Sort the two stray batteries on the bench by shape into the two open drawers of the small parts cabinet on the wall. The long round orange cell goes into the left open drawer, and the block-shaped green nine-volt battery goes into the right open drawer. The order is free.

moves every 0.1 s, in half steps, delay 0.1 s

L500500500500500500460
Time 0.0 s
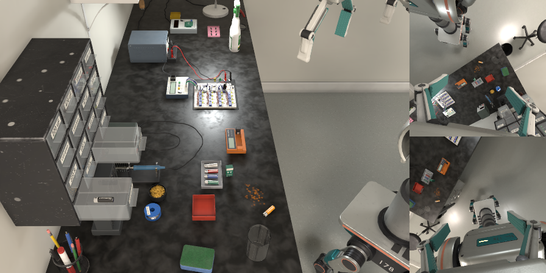C543 R643610495500600500570500571144e710578533 L571599428500600500430500429144e617577372

L498514500500504500460
L496538499498512502460
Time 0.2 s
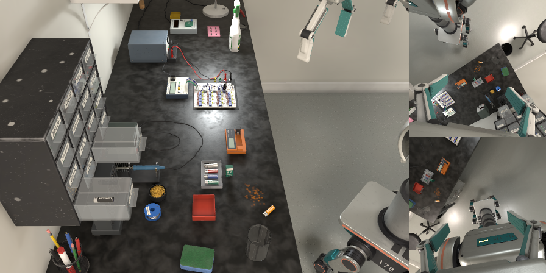C543 R643610495500600500570500571144e710578533 L571599428500600500430500429144e617577372

L494570499498524502460
L490600497496534503460
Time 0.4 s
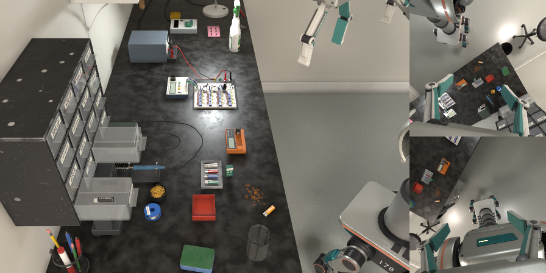C543 R643610495500600500570500571144e710578533 L571602428500600499427499431111e615578371

L488622497496542503460
L488632498496546503460e427588442
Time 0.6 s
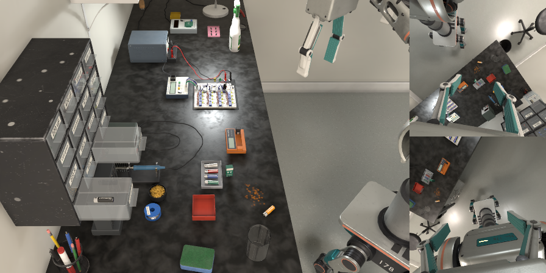C543 R643610495500600500570500571144e710578533 L570610428499600498421498439076e611583367

L490636499496548503481e428590449
L490638499494548503500e435590456
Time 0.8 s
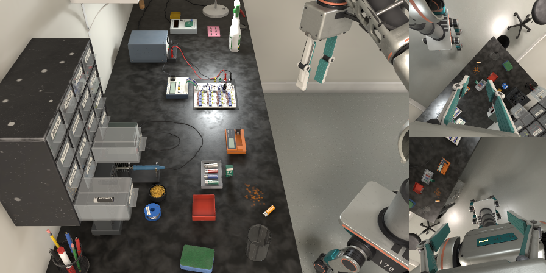C543 R643610495500600500570500571144e710578533 L569621428497600497414496450045e605589362

L488638498494548503500
L488640498494548503500
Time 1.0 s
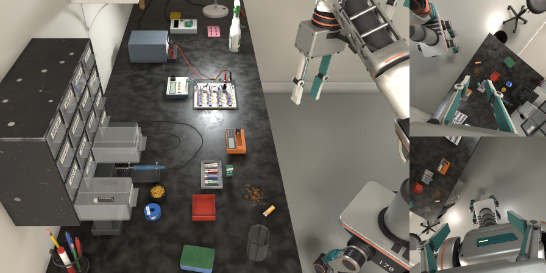C543 R643610495500600500570500571144e710578533 L568633428495600495408494462044e599597358

L488638498494548501500
L490638499494548501500
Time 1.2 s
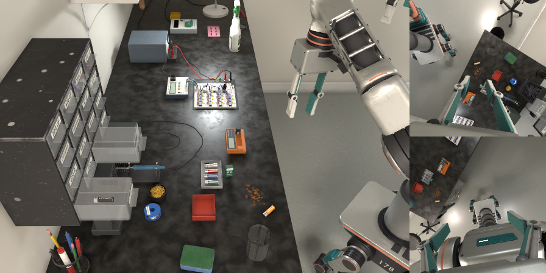C543 R643610495500600500570500571144e710578533 L567644428494600494403492475044e595603355

L490640499492548501500
L490640499492548501500e462578485
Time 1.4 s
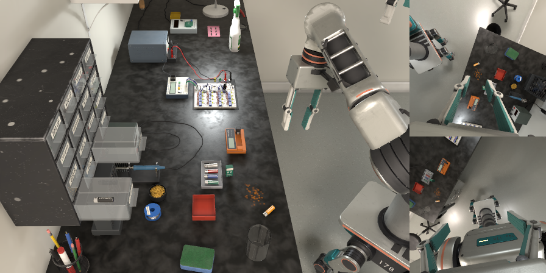C543 R643610495500600500570500571144e710578533 L566656427493599493401492489044e592610353

L488638498492546501500
L488638498492546501500
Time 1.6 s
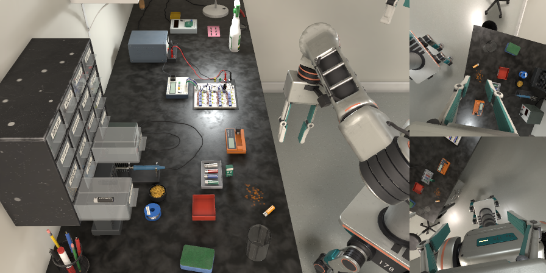C543 R643610495500600500570500571144e710578533 L565667427491599491400491503044e589615352

L488638497490546501500
L490638497490548501500
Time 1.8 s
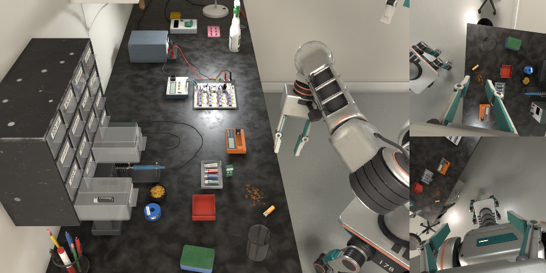C543 R643610495500600500570500571144e710578533 L564678427490599490402491516044e586621351

L490638497490548499500
L490640499490548499500e477550503
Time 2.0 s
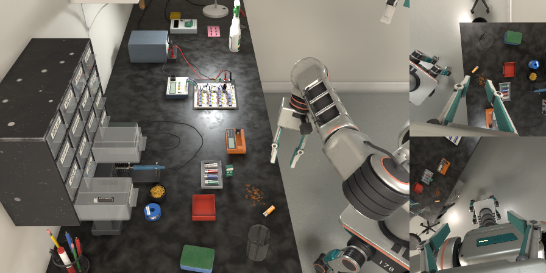C543 R643610495500600500570500571144e710578533 L563690427488599488405492529044e584626351

L490640499490546499500e476542511
L490640499490546499500e476534517
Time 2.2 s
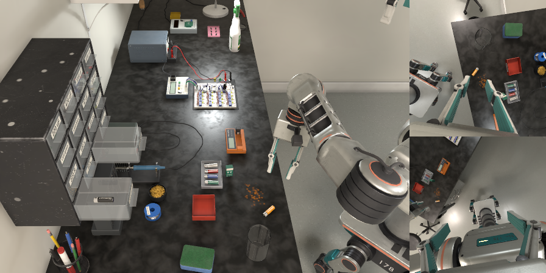C543 R643610495500600500570500571144e710578533 L562701427487598487409494542044e582629352

L490634499490546499500e474526527
L490630499490544499500e474514529
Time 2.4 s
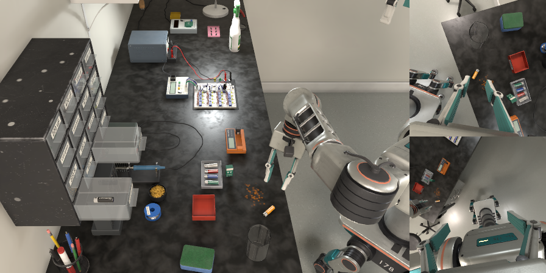C543 R643610495500600500570500571144e710578533 L561713427486598485416496553044e580632353

L490614499492540499500e476512533
L492592499494532499500
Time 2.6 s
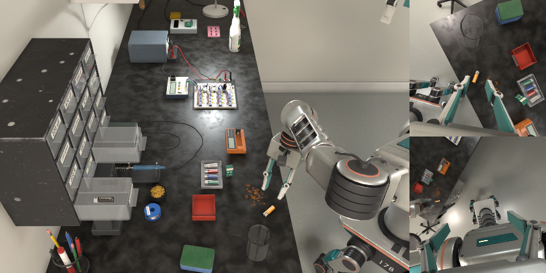C543 R643610495500600500570500571144e710578533 L561723426484597484423498564044e578633356

L496562499496522499500
hold
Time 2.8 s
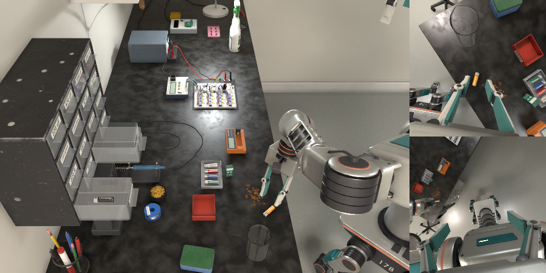C543 R643610495500600500570500571144e710578533 L560731426483597483429500570044e576634359

L500514500
hold
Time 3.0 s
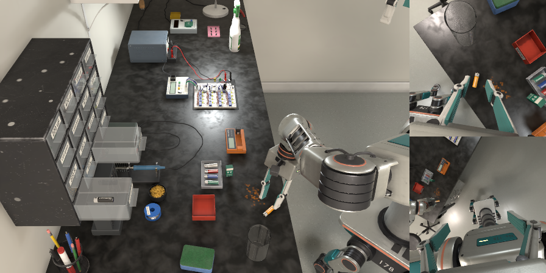C543 R643610495500600500570500571144e710578533 L560733426483597483431500573044e575634361

hold
hold
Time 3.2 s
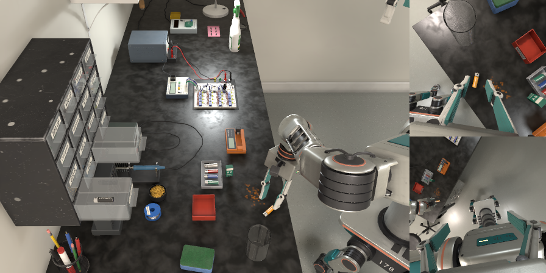C543 R643610495500600500570500571144e710578533 L560734426483597483431500573044e574634361

L500522498496500503500
L501544496493500509500
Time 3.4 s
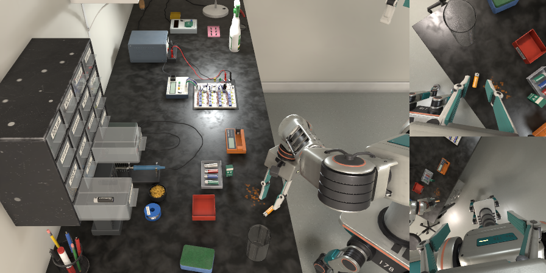C543 R643610495500600500570500571144e710578533 L560734426483597483431500573044e575634361

L502558496491502511500
L502558498491502511500
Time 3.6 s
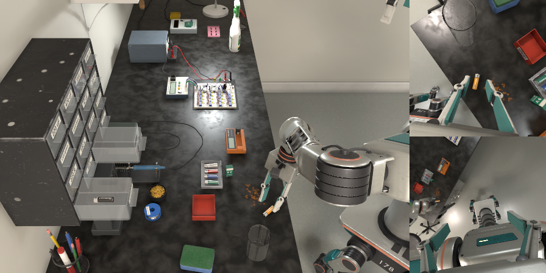C543 R643610495500600500570500571144e710578533 L560738426480596481431500573044e573634364

L502548500493502509500
L502538498
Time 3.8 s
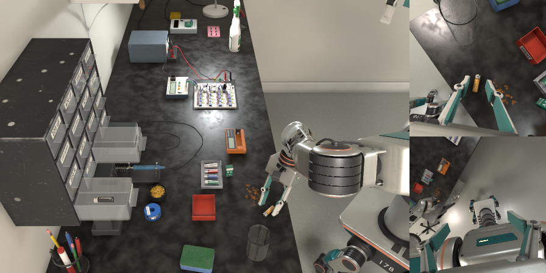C543 R643610495500600500570500571144e710578533 L560743426477595478432500573044e571634369

L502524500498500504500
hold
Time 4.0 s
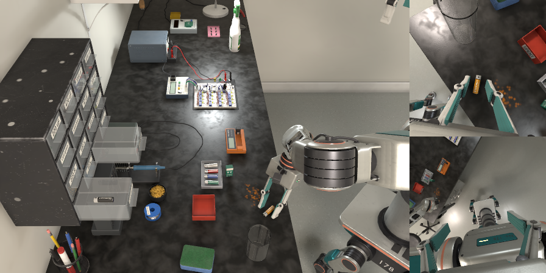C543 R643610495500600500570500571144e710578533 L560746426475594477432500573044e569634373

L500504500
hold
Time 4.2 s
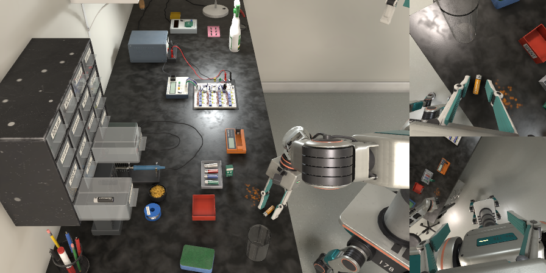C543 R643610495500600500570500571144e710578533 L560746426475594477432500573044e568634374

hold
L500500500500500500460
L500500500500500500460
L500500500500500500460
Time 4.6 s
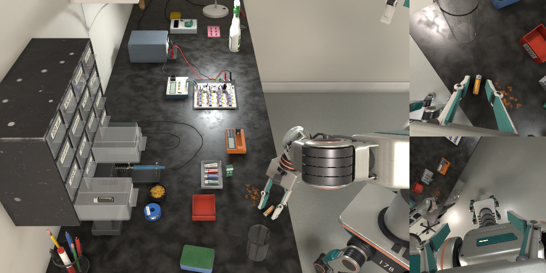C543 R643610495500600500570500571144e710578533 L560746426475594477432500573044e568634374

L500500500500500500460
L500500500500500500476
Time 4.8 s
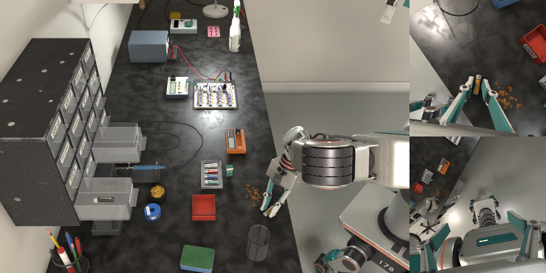C543 R643610495500600500570500571144e710578533 L560746426475594477432500573013e568634374

hold
hold
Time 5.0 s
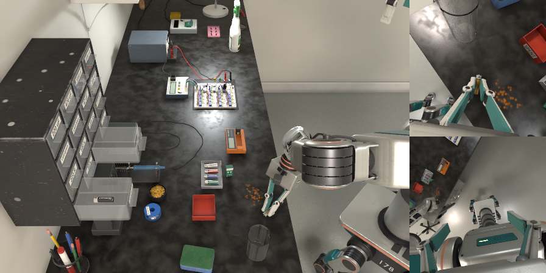C543 R643610495500600500570500571144e710578533 L560746426475594477432500573013e568634374

hold
L492482497
L483460494500502500500
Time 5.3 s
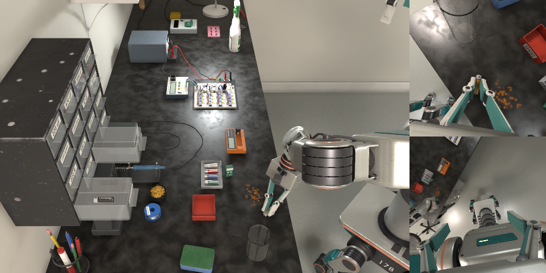C543 R643610495500600500570500571144e710578533 L560746426475594477432500573012e568634374

L469428488500506502500
L456406484499512504500
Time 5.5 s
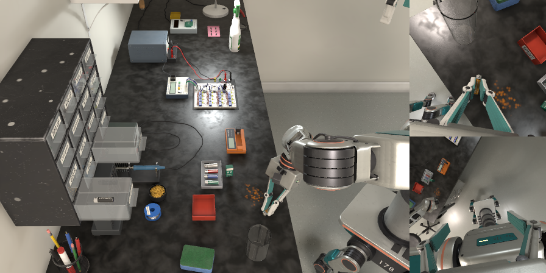C543 R643610495500600500570500571144e710578533 L559744425475594477432500573012e569634372

L442390479499516506500
L433386473499520508500
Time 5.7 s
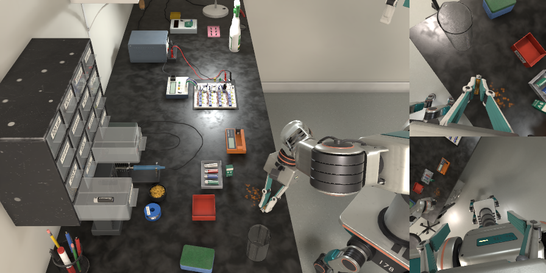C543 R643610495500600500570500571144e710578533 L556737424473594478434499575012e572631367

L423386470499520510500
L415390467497522510500
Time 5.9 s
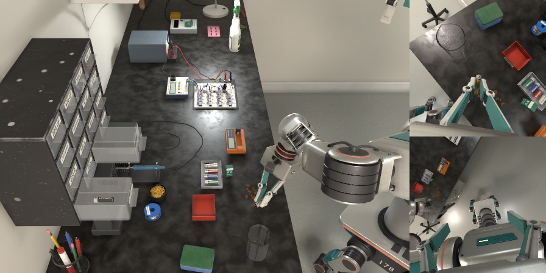C543 R643610495500600500570500571144e710578533 L551728422471594480438497579012e576630360

L406396464497522510500
L400400461497522510500
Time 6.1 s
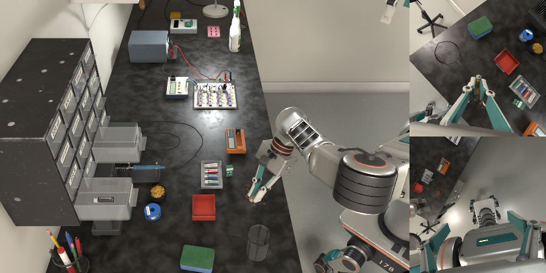C543 R643610495500600500570500571144e710578533 L544719420467593482443496582012e581628355

L396406461497520512500
L392408460497520512500
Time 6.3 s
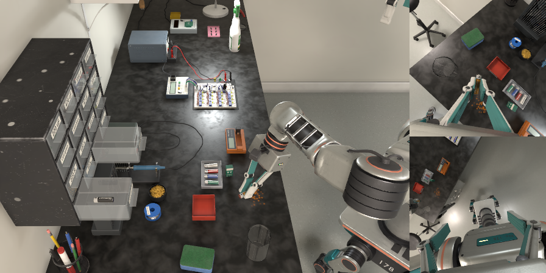C543 R643610495500600500570500571144e710578533 L536711417464592484449495586012e584626351

L392410460497520512500
L392410460497522512500
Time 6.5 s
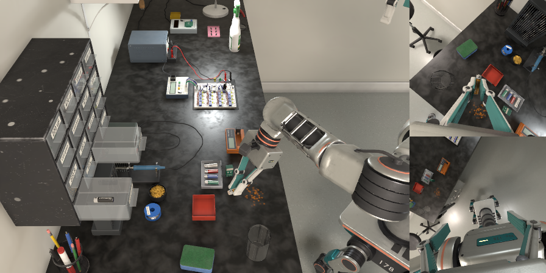C543 R643610495500600500570500571144e710578533 L527703414460591485454494589012e587623349

L392412460497522512500
L390412460494522513500
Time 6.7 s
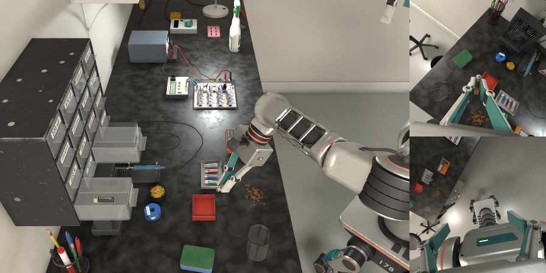C543 R643610495500600500570500571144e710578533 L518696411457589487459494591012e589621348

L390412460494520513500
L390410460494520513500
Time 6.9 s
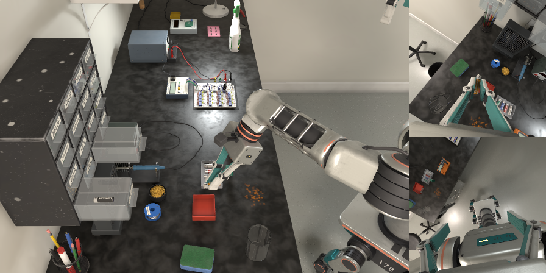C543 R643610495500600500570500571144e710578533 L510689408454588489465494594012e590620348

L392412460494520513500
L392412460494520513500
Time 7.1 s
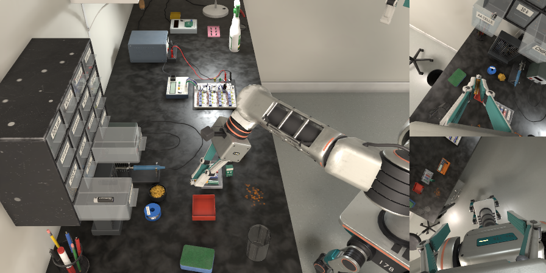C543 R643610495500600500570500571144e710578533 L500682405450586490471494596012e590618349

L388418460494520513500
L382426459494520513500
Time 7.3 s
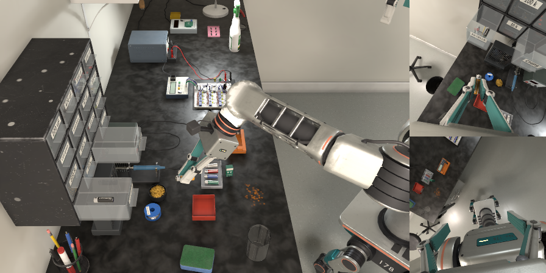C543 R643610495500600500570500571144e710578533 L492674401447584492477495597012e589617350

L377442456494520515500
L373458454494520515500
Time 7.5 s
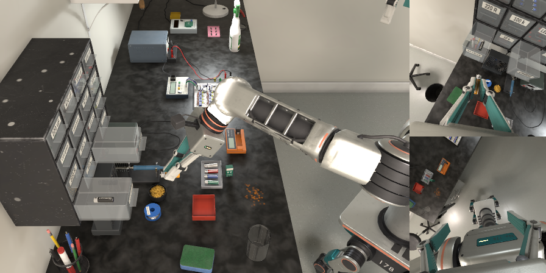C543 R643610495500600500570500571144e710578533 L482668398444583494483496598012e587616353

L373474452494518515500
L377486454494516513500
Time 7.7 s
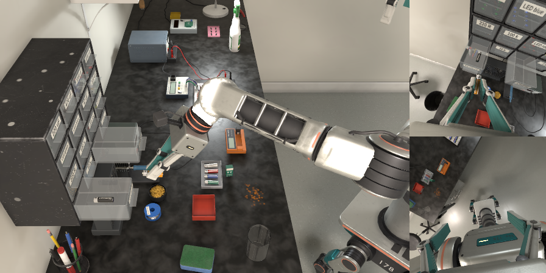C543 R643610495500600500570500571144e710578533 L472664395441581496488497599012e584617357

L394496462494514513500
L417500471495512511500
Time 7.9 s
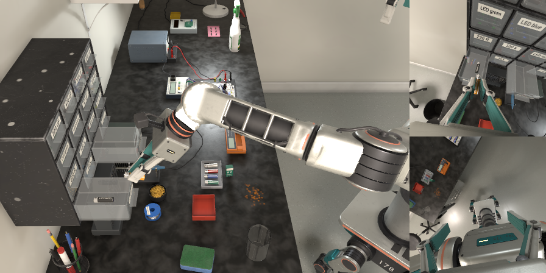C543 R643610495500600500570500571144e710578533 L462662391438579498493498600012e580618362

L448502481
hold
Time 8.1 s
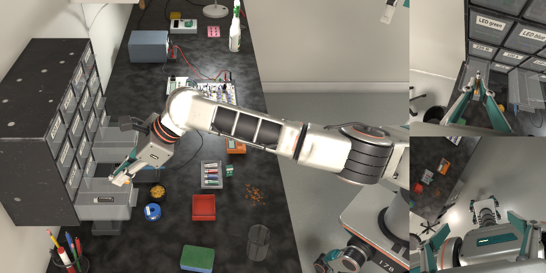C543 R643610495500600500570500571144e710578533 L454662388436577499497499600012e577620366

hold
hold
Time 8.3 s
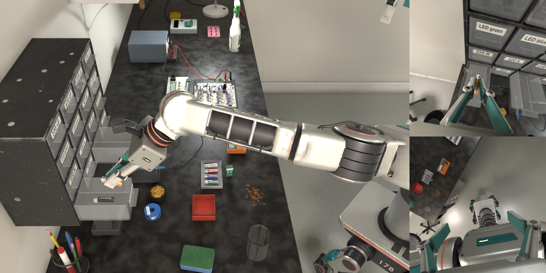C543 R643610495500600500570500571144e710578533 L451662387435576499499500600012e576621368

hold
hold
L498522500501500496500
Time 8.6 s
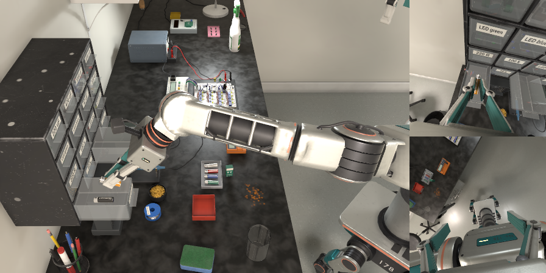C543 R643610495500600500570500571144e710578533 L451662387434575499499500600012e576621368

L494544499501500492500
L492570499500500488500
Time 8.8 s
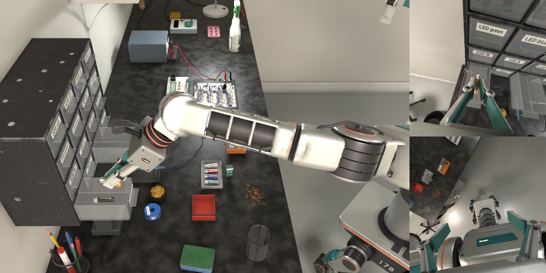C543 R643610495500600500570500571144e710578533 L451663387435576499499500600012e575621368

L490582499500500486500
L490578499500500486500
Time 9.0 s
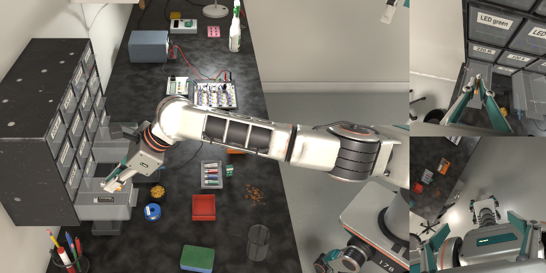C543 R643610495500600500570500571144e710578533 L450668387437578499499500600012e574623370

L492564499501500490500
L494548499501500492500
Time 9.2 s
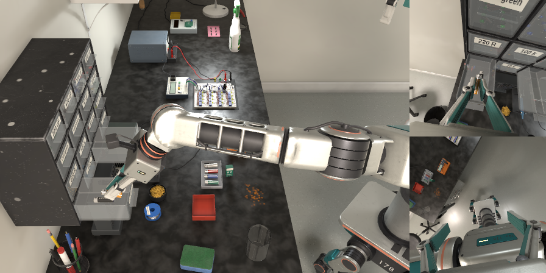C543 R643610495500600500570500571144e710578533 L449675387441580499499500600012e571626373

L496536499501500494510
L498522500501500496508
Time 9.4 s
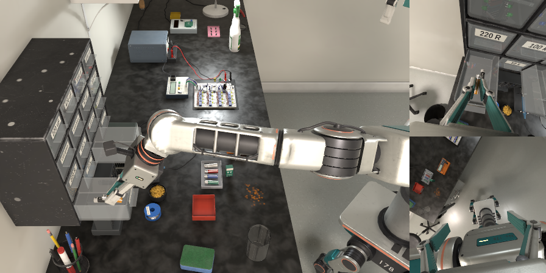C543 R643610495500600500570500571144e710578533 L449679387443582499499500600012e570628375

hold
hold
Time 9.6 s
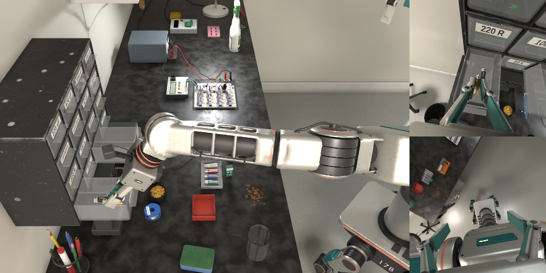C543 R643610495500600500570500571144e710578533 L448681387444583500499500600023e569629377

hold
hold
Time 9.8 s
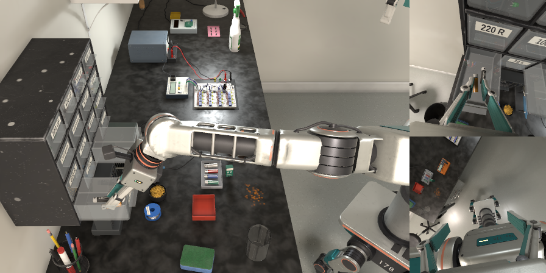C543 R643610495500600500570500571144e710578533 L449682387444583500499500600021e569629377

hold
hold
L508484499
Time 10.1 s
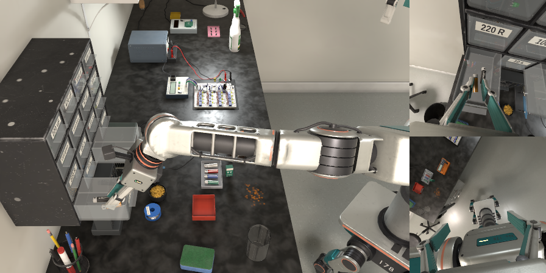C543 R643610495500600500570500571144e710578533 L449682387444583500499499600021e569629377

L520464499
L536432501e527462459
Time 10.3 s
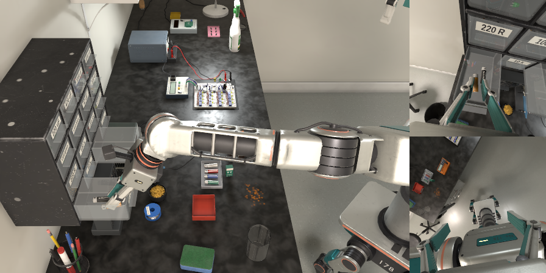C543 R643610495500600500570500571144e710578533 L449681387444583500499500600021e569629376

L554410505e539452448
L574408519e548450436
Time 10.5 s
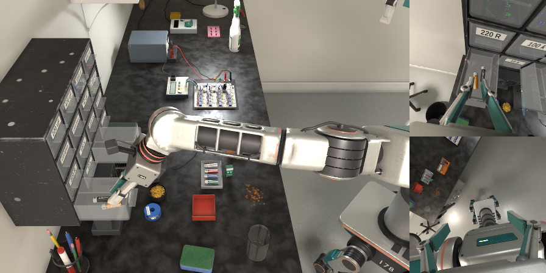C543 R643610495500600500570500571144e710578533 L452675387444583500499499600021e571626373

L591424534498498498526e555454432
L602460555
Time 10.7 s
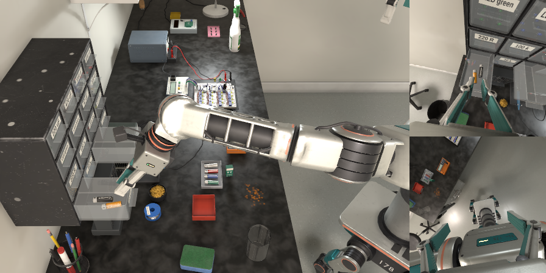C543 R643610495500600500570500571144e710578533 L458667388444583500499499600021e575622368

L604492572498496498500
L602526585500494498500
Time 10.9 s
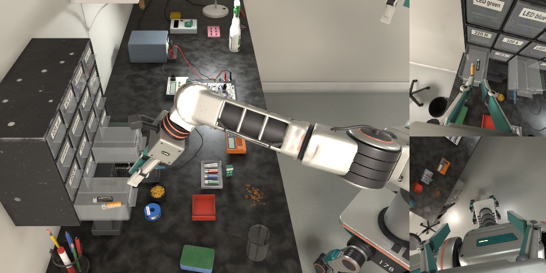C543 R643610495500600500570500571144e710578533 L466664393444583499498500600030e580619362

L595548593
L589562596500494498500
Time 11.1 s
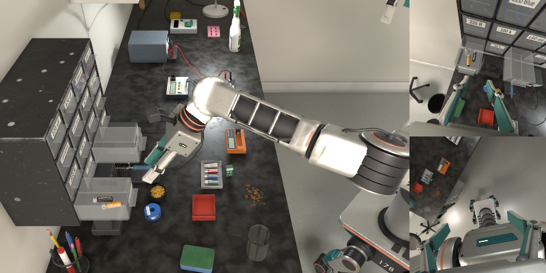C543 R643610495500600500570500571144e710578533 L475666400444583498496500600047e583617358

L583570595
L579572597500496498500
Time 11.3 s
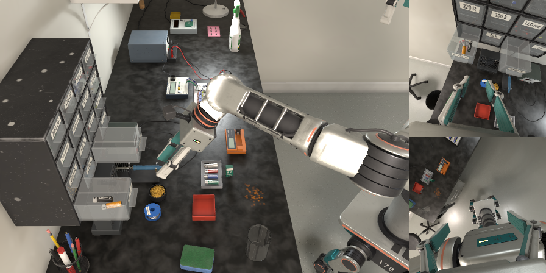C543 R643610495500600500570500571144e710578533 L482671408444583497495500600047e584617357

L579576597501496496500
L577574596e482496532
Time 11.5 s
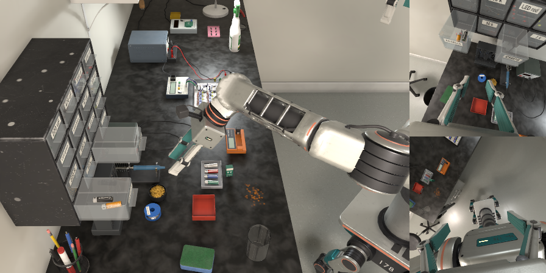C543 R643610495500600500570500571144e710578533 L488677415444583496493500600047e584616358

L577576596502496498500e479496540
L577574596502496498500e476496547
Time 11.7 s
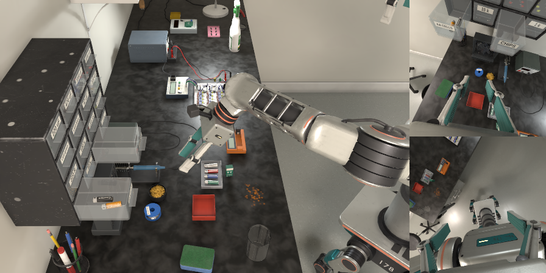C543 R643610495500600500570500571144e710578533 L494683423445583495492501600047e583615360

L577574596502496498500
L577574596500496498500
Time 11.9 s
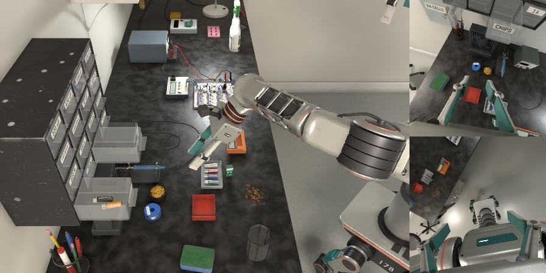C543 R643610495500600500570500571144e710578533 L501689431445583495491500600047e581614364

L577576594500496498500
L575580594502496498500
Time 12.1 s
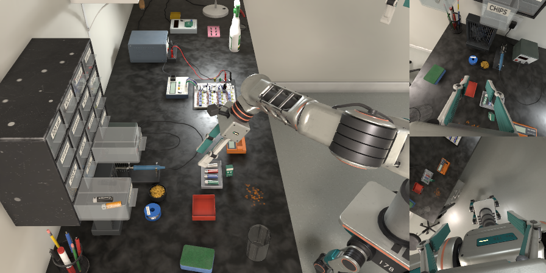C543 R643610495500600500570500571144e710578533 L507695439445583493489501599047e579613370

L573584592502496498500
L572588588502496498500
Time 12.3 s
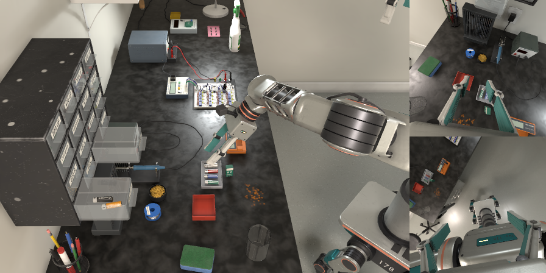C543 R643610495500600500570500571144e710578533 L513702446445583493488501599047e576612377

L568592585502496498500
L563594578502496498500
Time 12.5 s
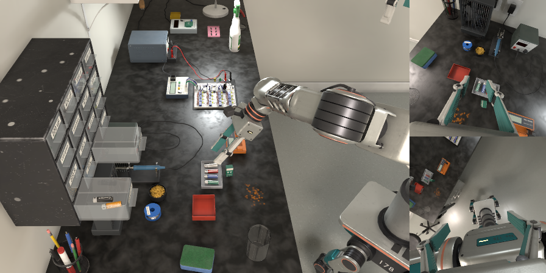C543 R643610495500600500570500571144e710578533 L519709454446583492486500599047e573613385

L557594572
L547582558500498498500
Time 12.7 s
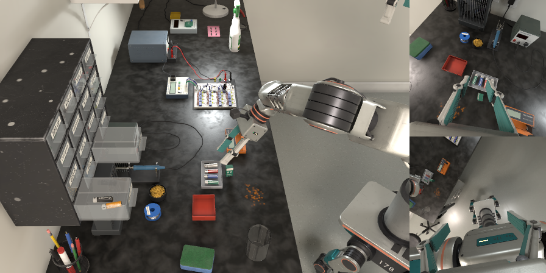C543 R643610495500600500570500571144e710578533 L524716460446584492485500599047e571614394

L535566545
L521540527
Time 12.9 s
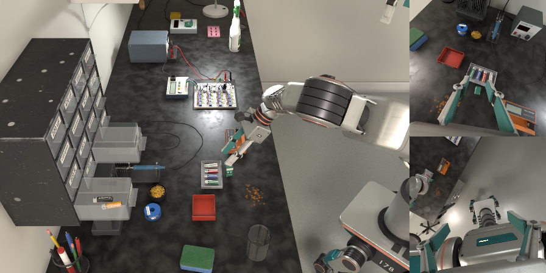C543 R643610495500600500570500571144e710578533 L528723465446584491484501599047e569617402

L510520513
L503506504502500500500
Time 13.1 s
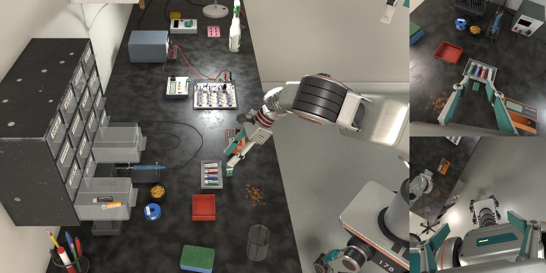C543 R643610495500600500570500571144e710578533 L529726467446584491484501599047e568619407

hold
hold
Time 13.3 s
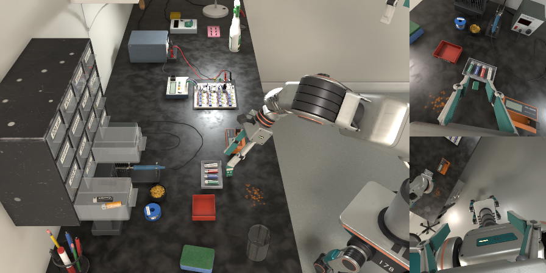C543 R643610495500600500570500571144e710578533 L530727467446584491484500599047e568619407

hold
L500518500499500504500
L500538500499498508500
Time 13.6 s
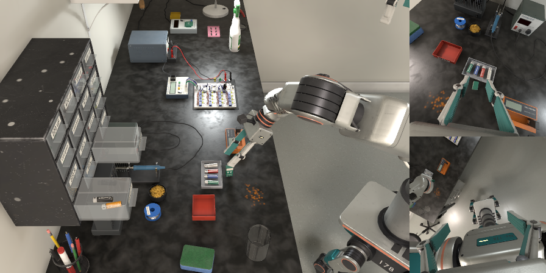C543 R643610495500600500570500571144e710578533 L530727467446584491484500599047e568619407

L502558500497498512500
L502566502498498514500
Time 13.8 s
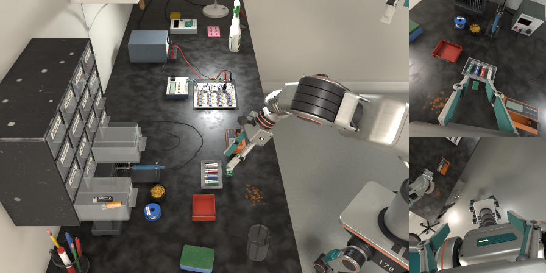C543 R643610495500600500570500571144e710578533 L530729467445583491484500599047e568620409

L502560500498498514500
L502550500498498512500
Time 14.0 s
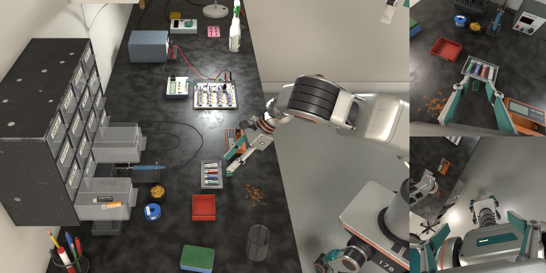C543 R643610495500600500570500571144e710578533 L530734467442581490483500599047e567623413

L500538500499500508500
L502530502499500506500
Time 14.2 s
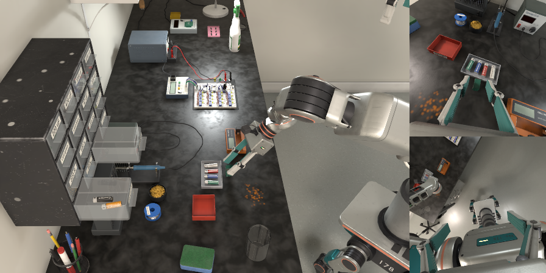C543 R643610495500600500570500571144e710578533 L530739467439578489482500598047e566626417

L502520500
hold
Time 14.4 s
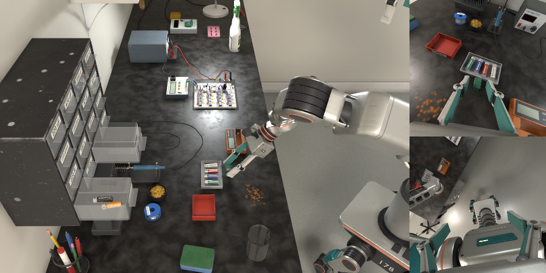C543 R643610495500600500570500571144e710578533 L530742467438577489482500598047e566628419

hold
hold
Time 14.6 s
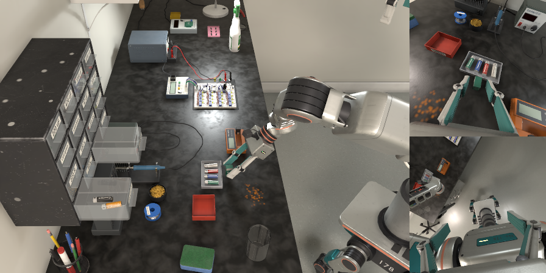C543 R643610495500600500570500571144e710578533 L530743468437577489482500598047e566629420

hold
L500500500500500500460
L500500500500500500460
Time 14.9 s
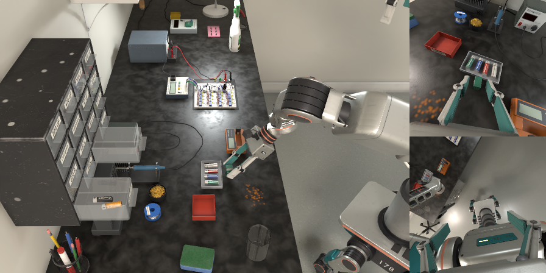C543 R643610495500600500570500571144e710578533 L530743468437577489482500598047e566629420

L500500500500500500460
L500500500500500500460
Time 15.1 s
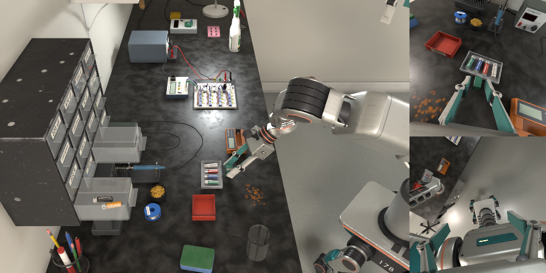C543 R643610495500600500570500571144e710578533 L530743467437577489482500598029e566629420

hold
hold
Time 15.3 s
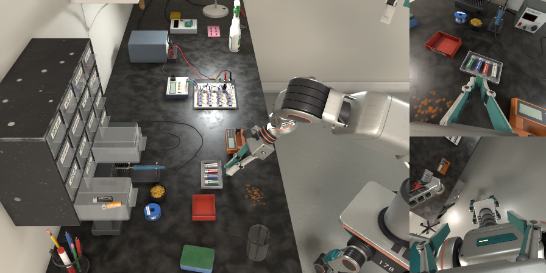C543 R643610495500600500570500571144e710578533 L530743468437577489482500598016e566629420

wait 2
L494480497
L489458495
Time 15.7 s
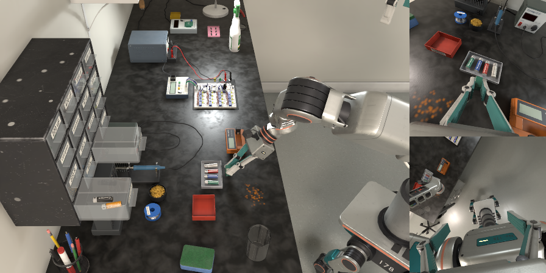C543 R643610495500600500570500571144e710578533 L530743467437577489482500598016e566629420

L477426491500502500500
L470404486
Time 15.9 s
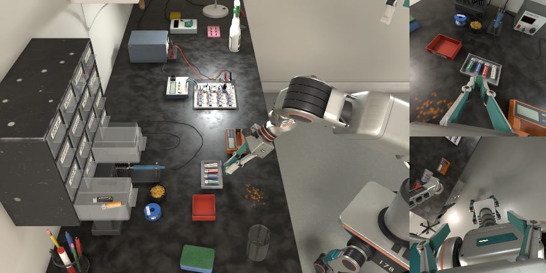C543 R643610495500600500570500571144e710578533 L529739467437577489482500598016e566627418

L458388481500504500500
L450380478500504502500
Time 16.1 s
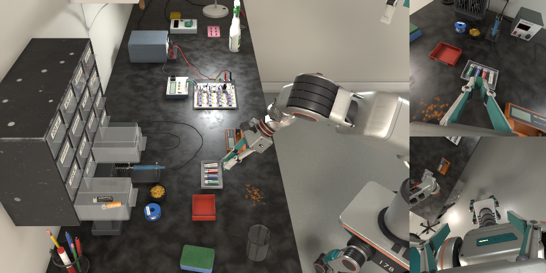C543 R643610495500600500570500571144e710578533 L526731466437577490483500599016e567623414

L443378475500506502500
L437378472
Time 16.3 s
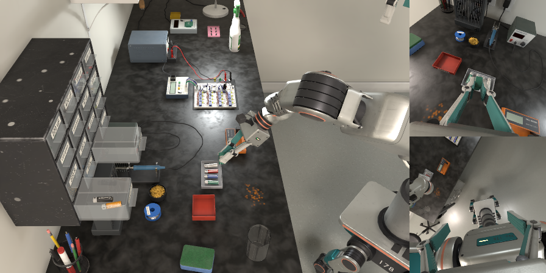C543 R643610495500600500570500571144e710578533 L522721464437577491485499599016e569617408

L429382469498506502500
L422386466e523470430
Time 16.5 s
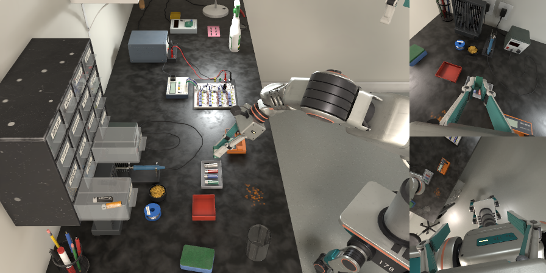C543 R643610495500600500570500571144e710578533 L517711462436577492486499599016e571613401

L418392463500506502500
L416392463500506502500
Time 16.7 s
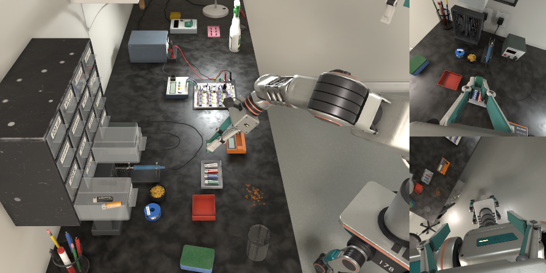C543 R643610495500600500570500571144e710578533 L510702459436576492488500599016e573610396

L414394463
L414392463500504502500
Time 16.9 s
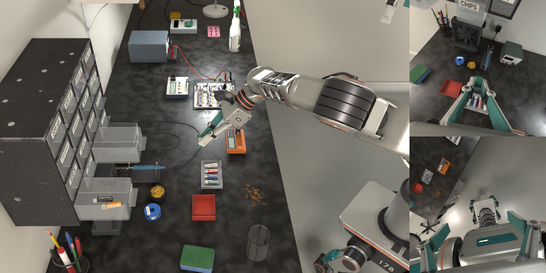C543 R643610495500600500570500571144e710578533 L503693456436576494490500599016e574609390

L414394463500506502500
L414394461499506504500
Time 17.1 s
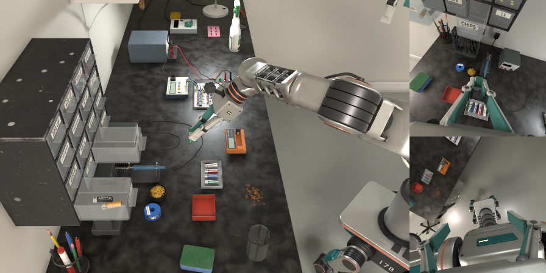C543 R643610495500600500570500571144e710578533 L496685453435576494491500600016e576607387

L412398459499506504500
L409402458499506504500
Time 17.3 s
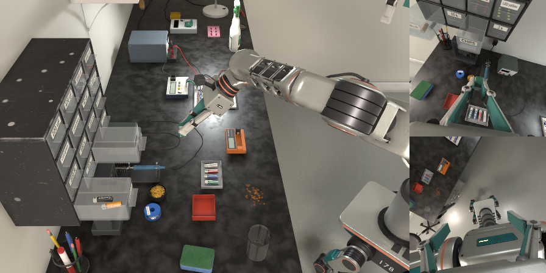C543 R643610495500600500570500571144e710578533 L489676450435576496493500600016e577607385

L399416457
L391432454500506502500
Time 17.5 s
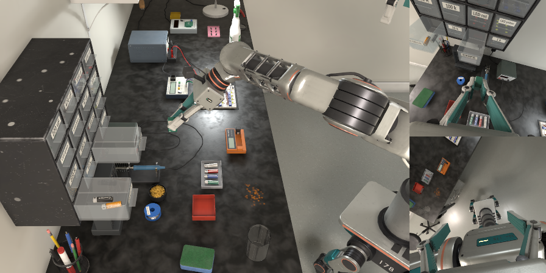C543 R643610495500600500570500571144e710578533 L482668447435576497495500600016e577606384

L385454451
L387472451499506504500
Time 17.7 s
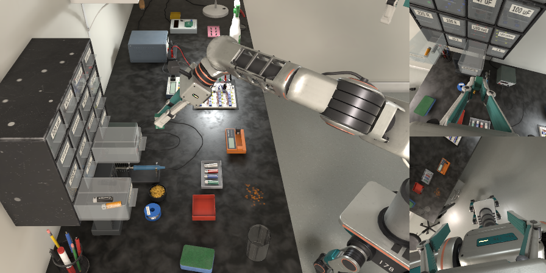C543 R643610495500600500570500571144e710578533 L473663443435576497496500600016e577607386

L403486457
L424494466499504504500
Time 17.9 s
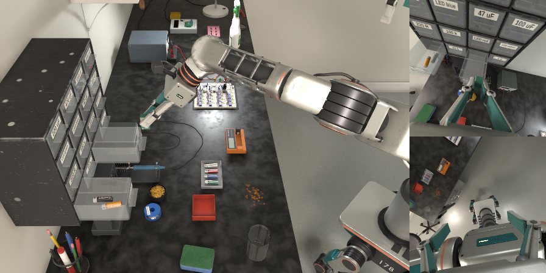C543 R643610495500600500570500571144e710578533 L464661439435576498497500600016e574609389

L452498478
hold
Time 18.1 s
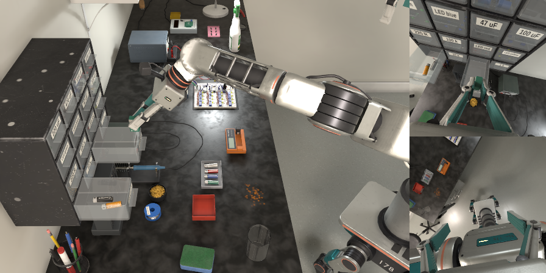C543 R643610495500600500570500571144e710578533 L457661437434575499498500600016e572612391

hold
hold
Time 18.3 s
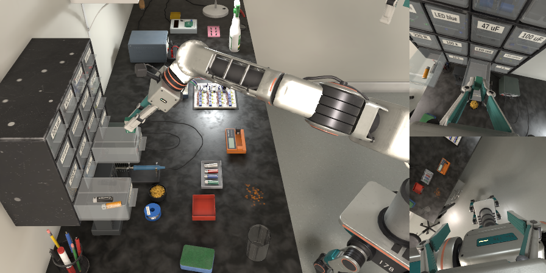C543 R643610495500600500570500571144e710578533 L456661436434575499499500600016e571614392

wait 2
L488520500
L474542501
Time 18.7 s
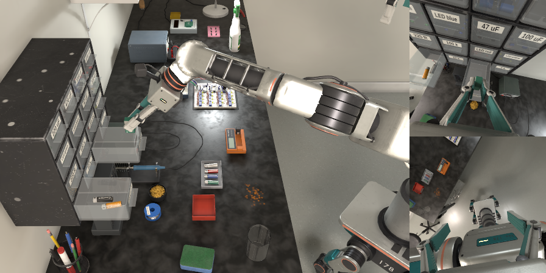C543 R643610495500600500570500571144e710578533 L456661436433575499499500600016e571614392

L458568501
L448582499
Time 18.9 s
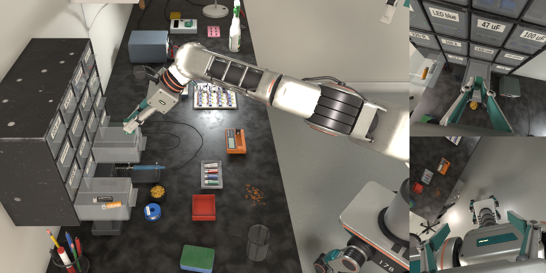C543 R643610495500600500570500571144e710578533 L454663436433575499499500600016e570615394

L452578500
L460564499
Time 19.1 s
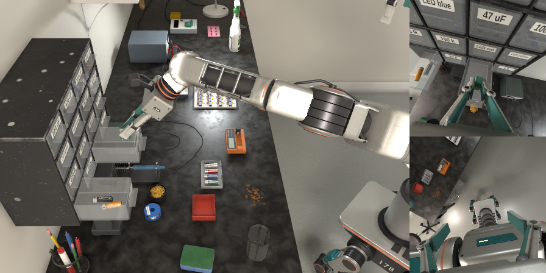C543 R643610495500600500570500571144e710578533 L450669436434575499499500600016e568620397

L470546500
L478534499500500502510
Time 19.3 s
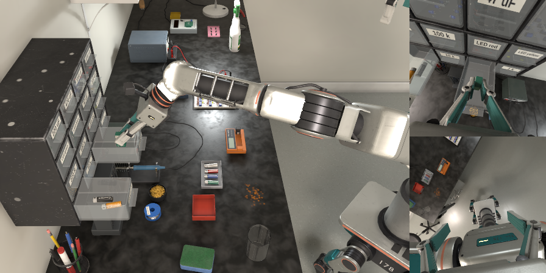C543 R643610495500600500570500571144e710578533 L446675436434575499499500600016e566624400

L486520500500500502508
hold
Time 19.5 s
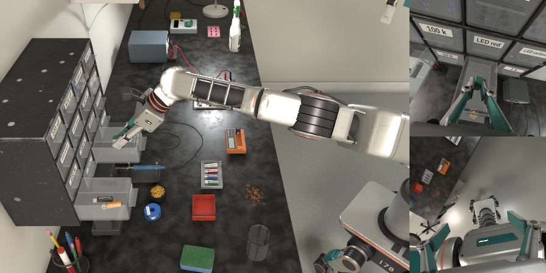C543 R643610495500600500570500571144e710578533 L444678436433575499499500600016e565627402

L498502500
hold
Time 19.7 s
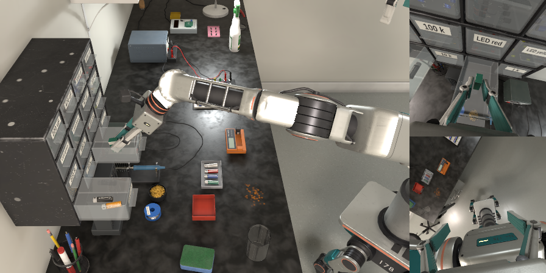C543 R643610495500600500570500571144e710578533 L443680436433574499499500600024e565628403

hold
hold
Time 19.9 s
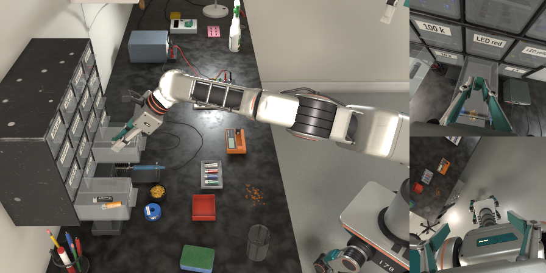C543 R643610495500600500570500571144e710578533 L443680436433574499499500600024e565628403

L500500500
hold
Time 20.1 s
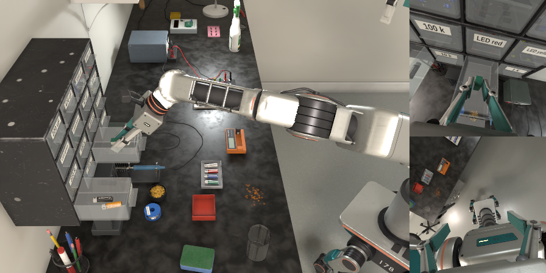C543 R643610495500600500570500571144e710578533 L443680436433574499499500600024e565628403

hold
hold
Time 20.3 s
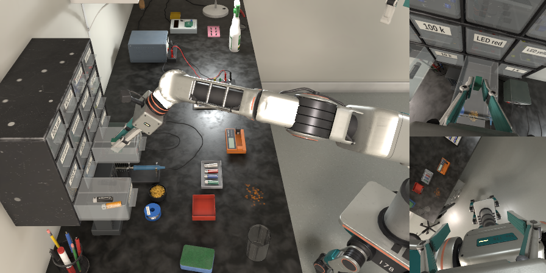C543 R643610495500600500570500571144e710578533 L443680436433574499499500600024e565628403

L510486501e502492486
L522470501
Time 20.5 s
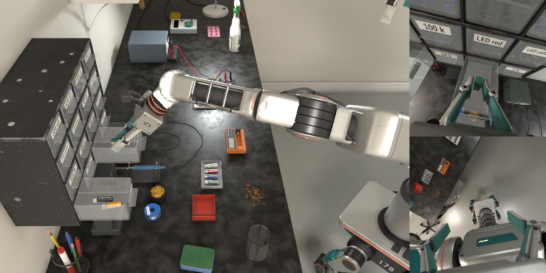C543 R643610495500600500570500571144e710578533 L443680436433574499499500600024e565628403

L538448501
L551432498
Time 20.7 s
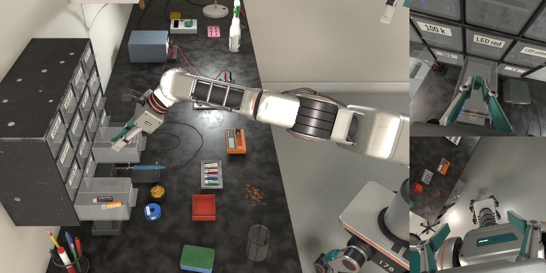C543 R643610495500600500570500571144e710578533 L445678436433574499499500600024e565627401

L566422500
L580422502500500498540
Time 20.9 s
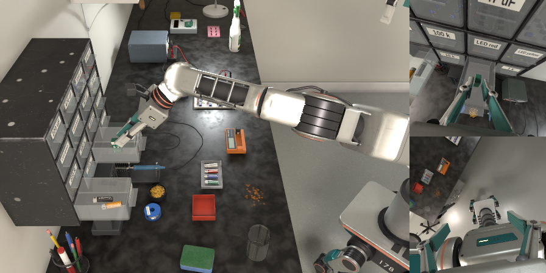C543 R643610495500600500570500571144e710578533 L448673436433574499499500600024e567622397

L596434502500500498540
L607448501500500498540
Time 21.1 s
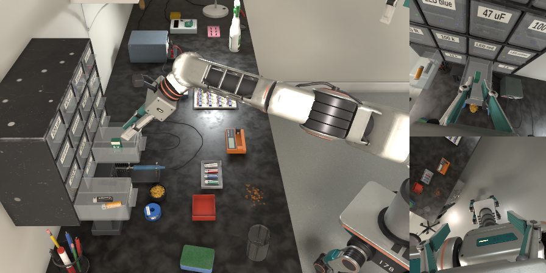C543 R643610495500600500570500571144e710578533 L454666436433574499499500600024e570616392

L611464500500500498540e546458421
L605476499500500498533e541468429
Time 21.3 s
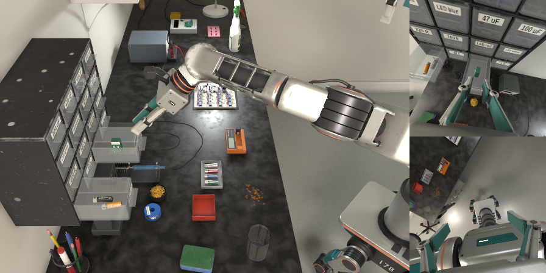C543 R643610495500600500570500571144e710578533 L463661436433574499499500600037e574611386

L589486501e533478446
L568490501e525484463
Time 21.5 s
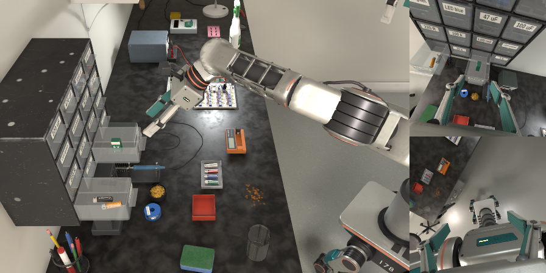C543 R643610495500600500570500571144e710578533 L472659436433574500499500600070e578608379

L544496502
hold
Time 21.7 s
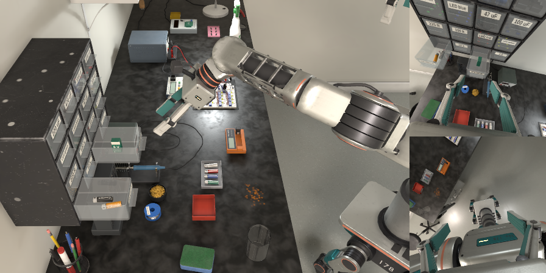C543 R643610495500600500570500571144e710578533 L478658436433574500499499600070e580607375

hold
hold
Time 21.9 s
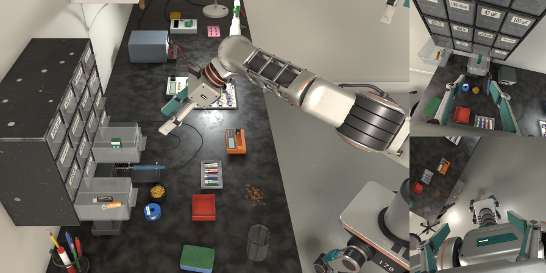C543 R643610495500600500570500571144e710578533 L480657436433574500499499600070e581606374

L500500500
hold
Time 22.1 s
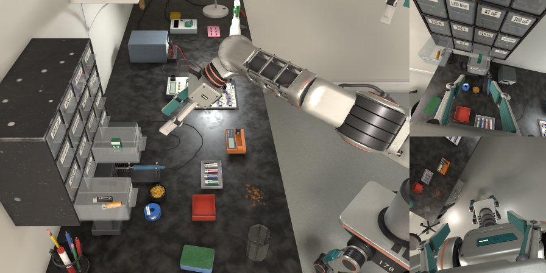C543 R643610495500600500570500571144e710578533 L481658436433574500499500600070e581606374

hold
hold
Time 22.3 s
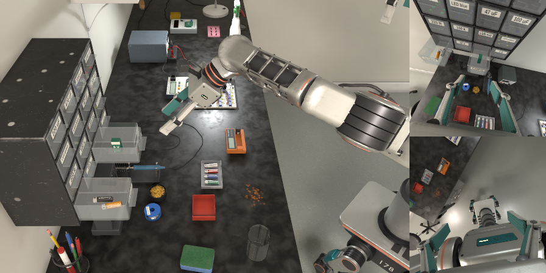C543 R643610495500600500570500571144e710578533 L481658436433574500499500600070e581606374

hold
hold
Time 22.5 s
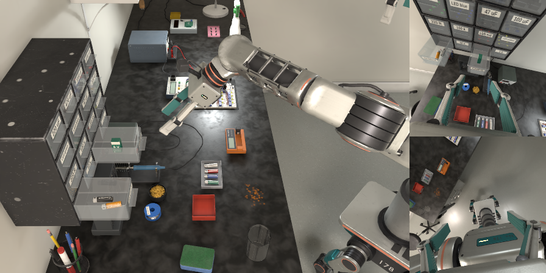C543 R643610495500600500570500571144e710578533 L481658436433574500499500600070e581606374

hold
hold
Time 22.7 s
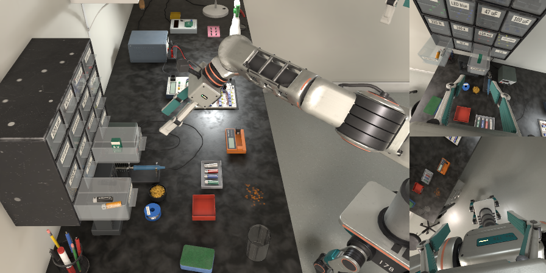C543 R643610495500600500570500571144e710578533 L481658436433574500499500600070e581606374

done
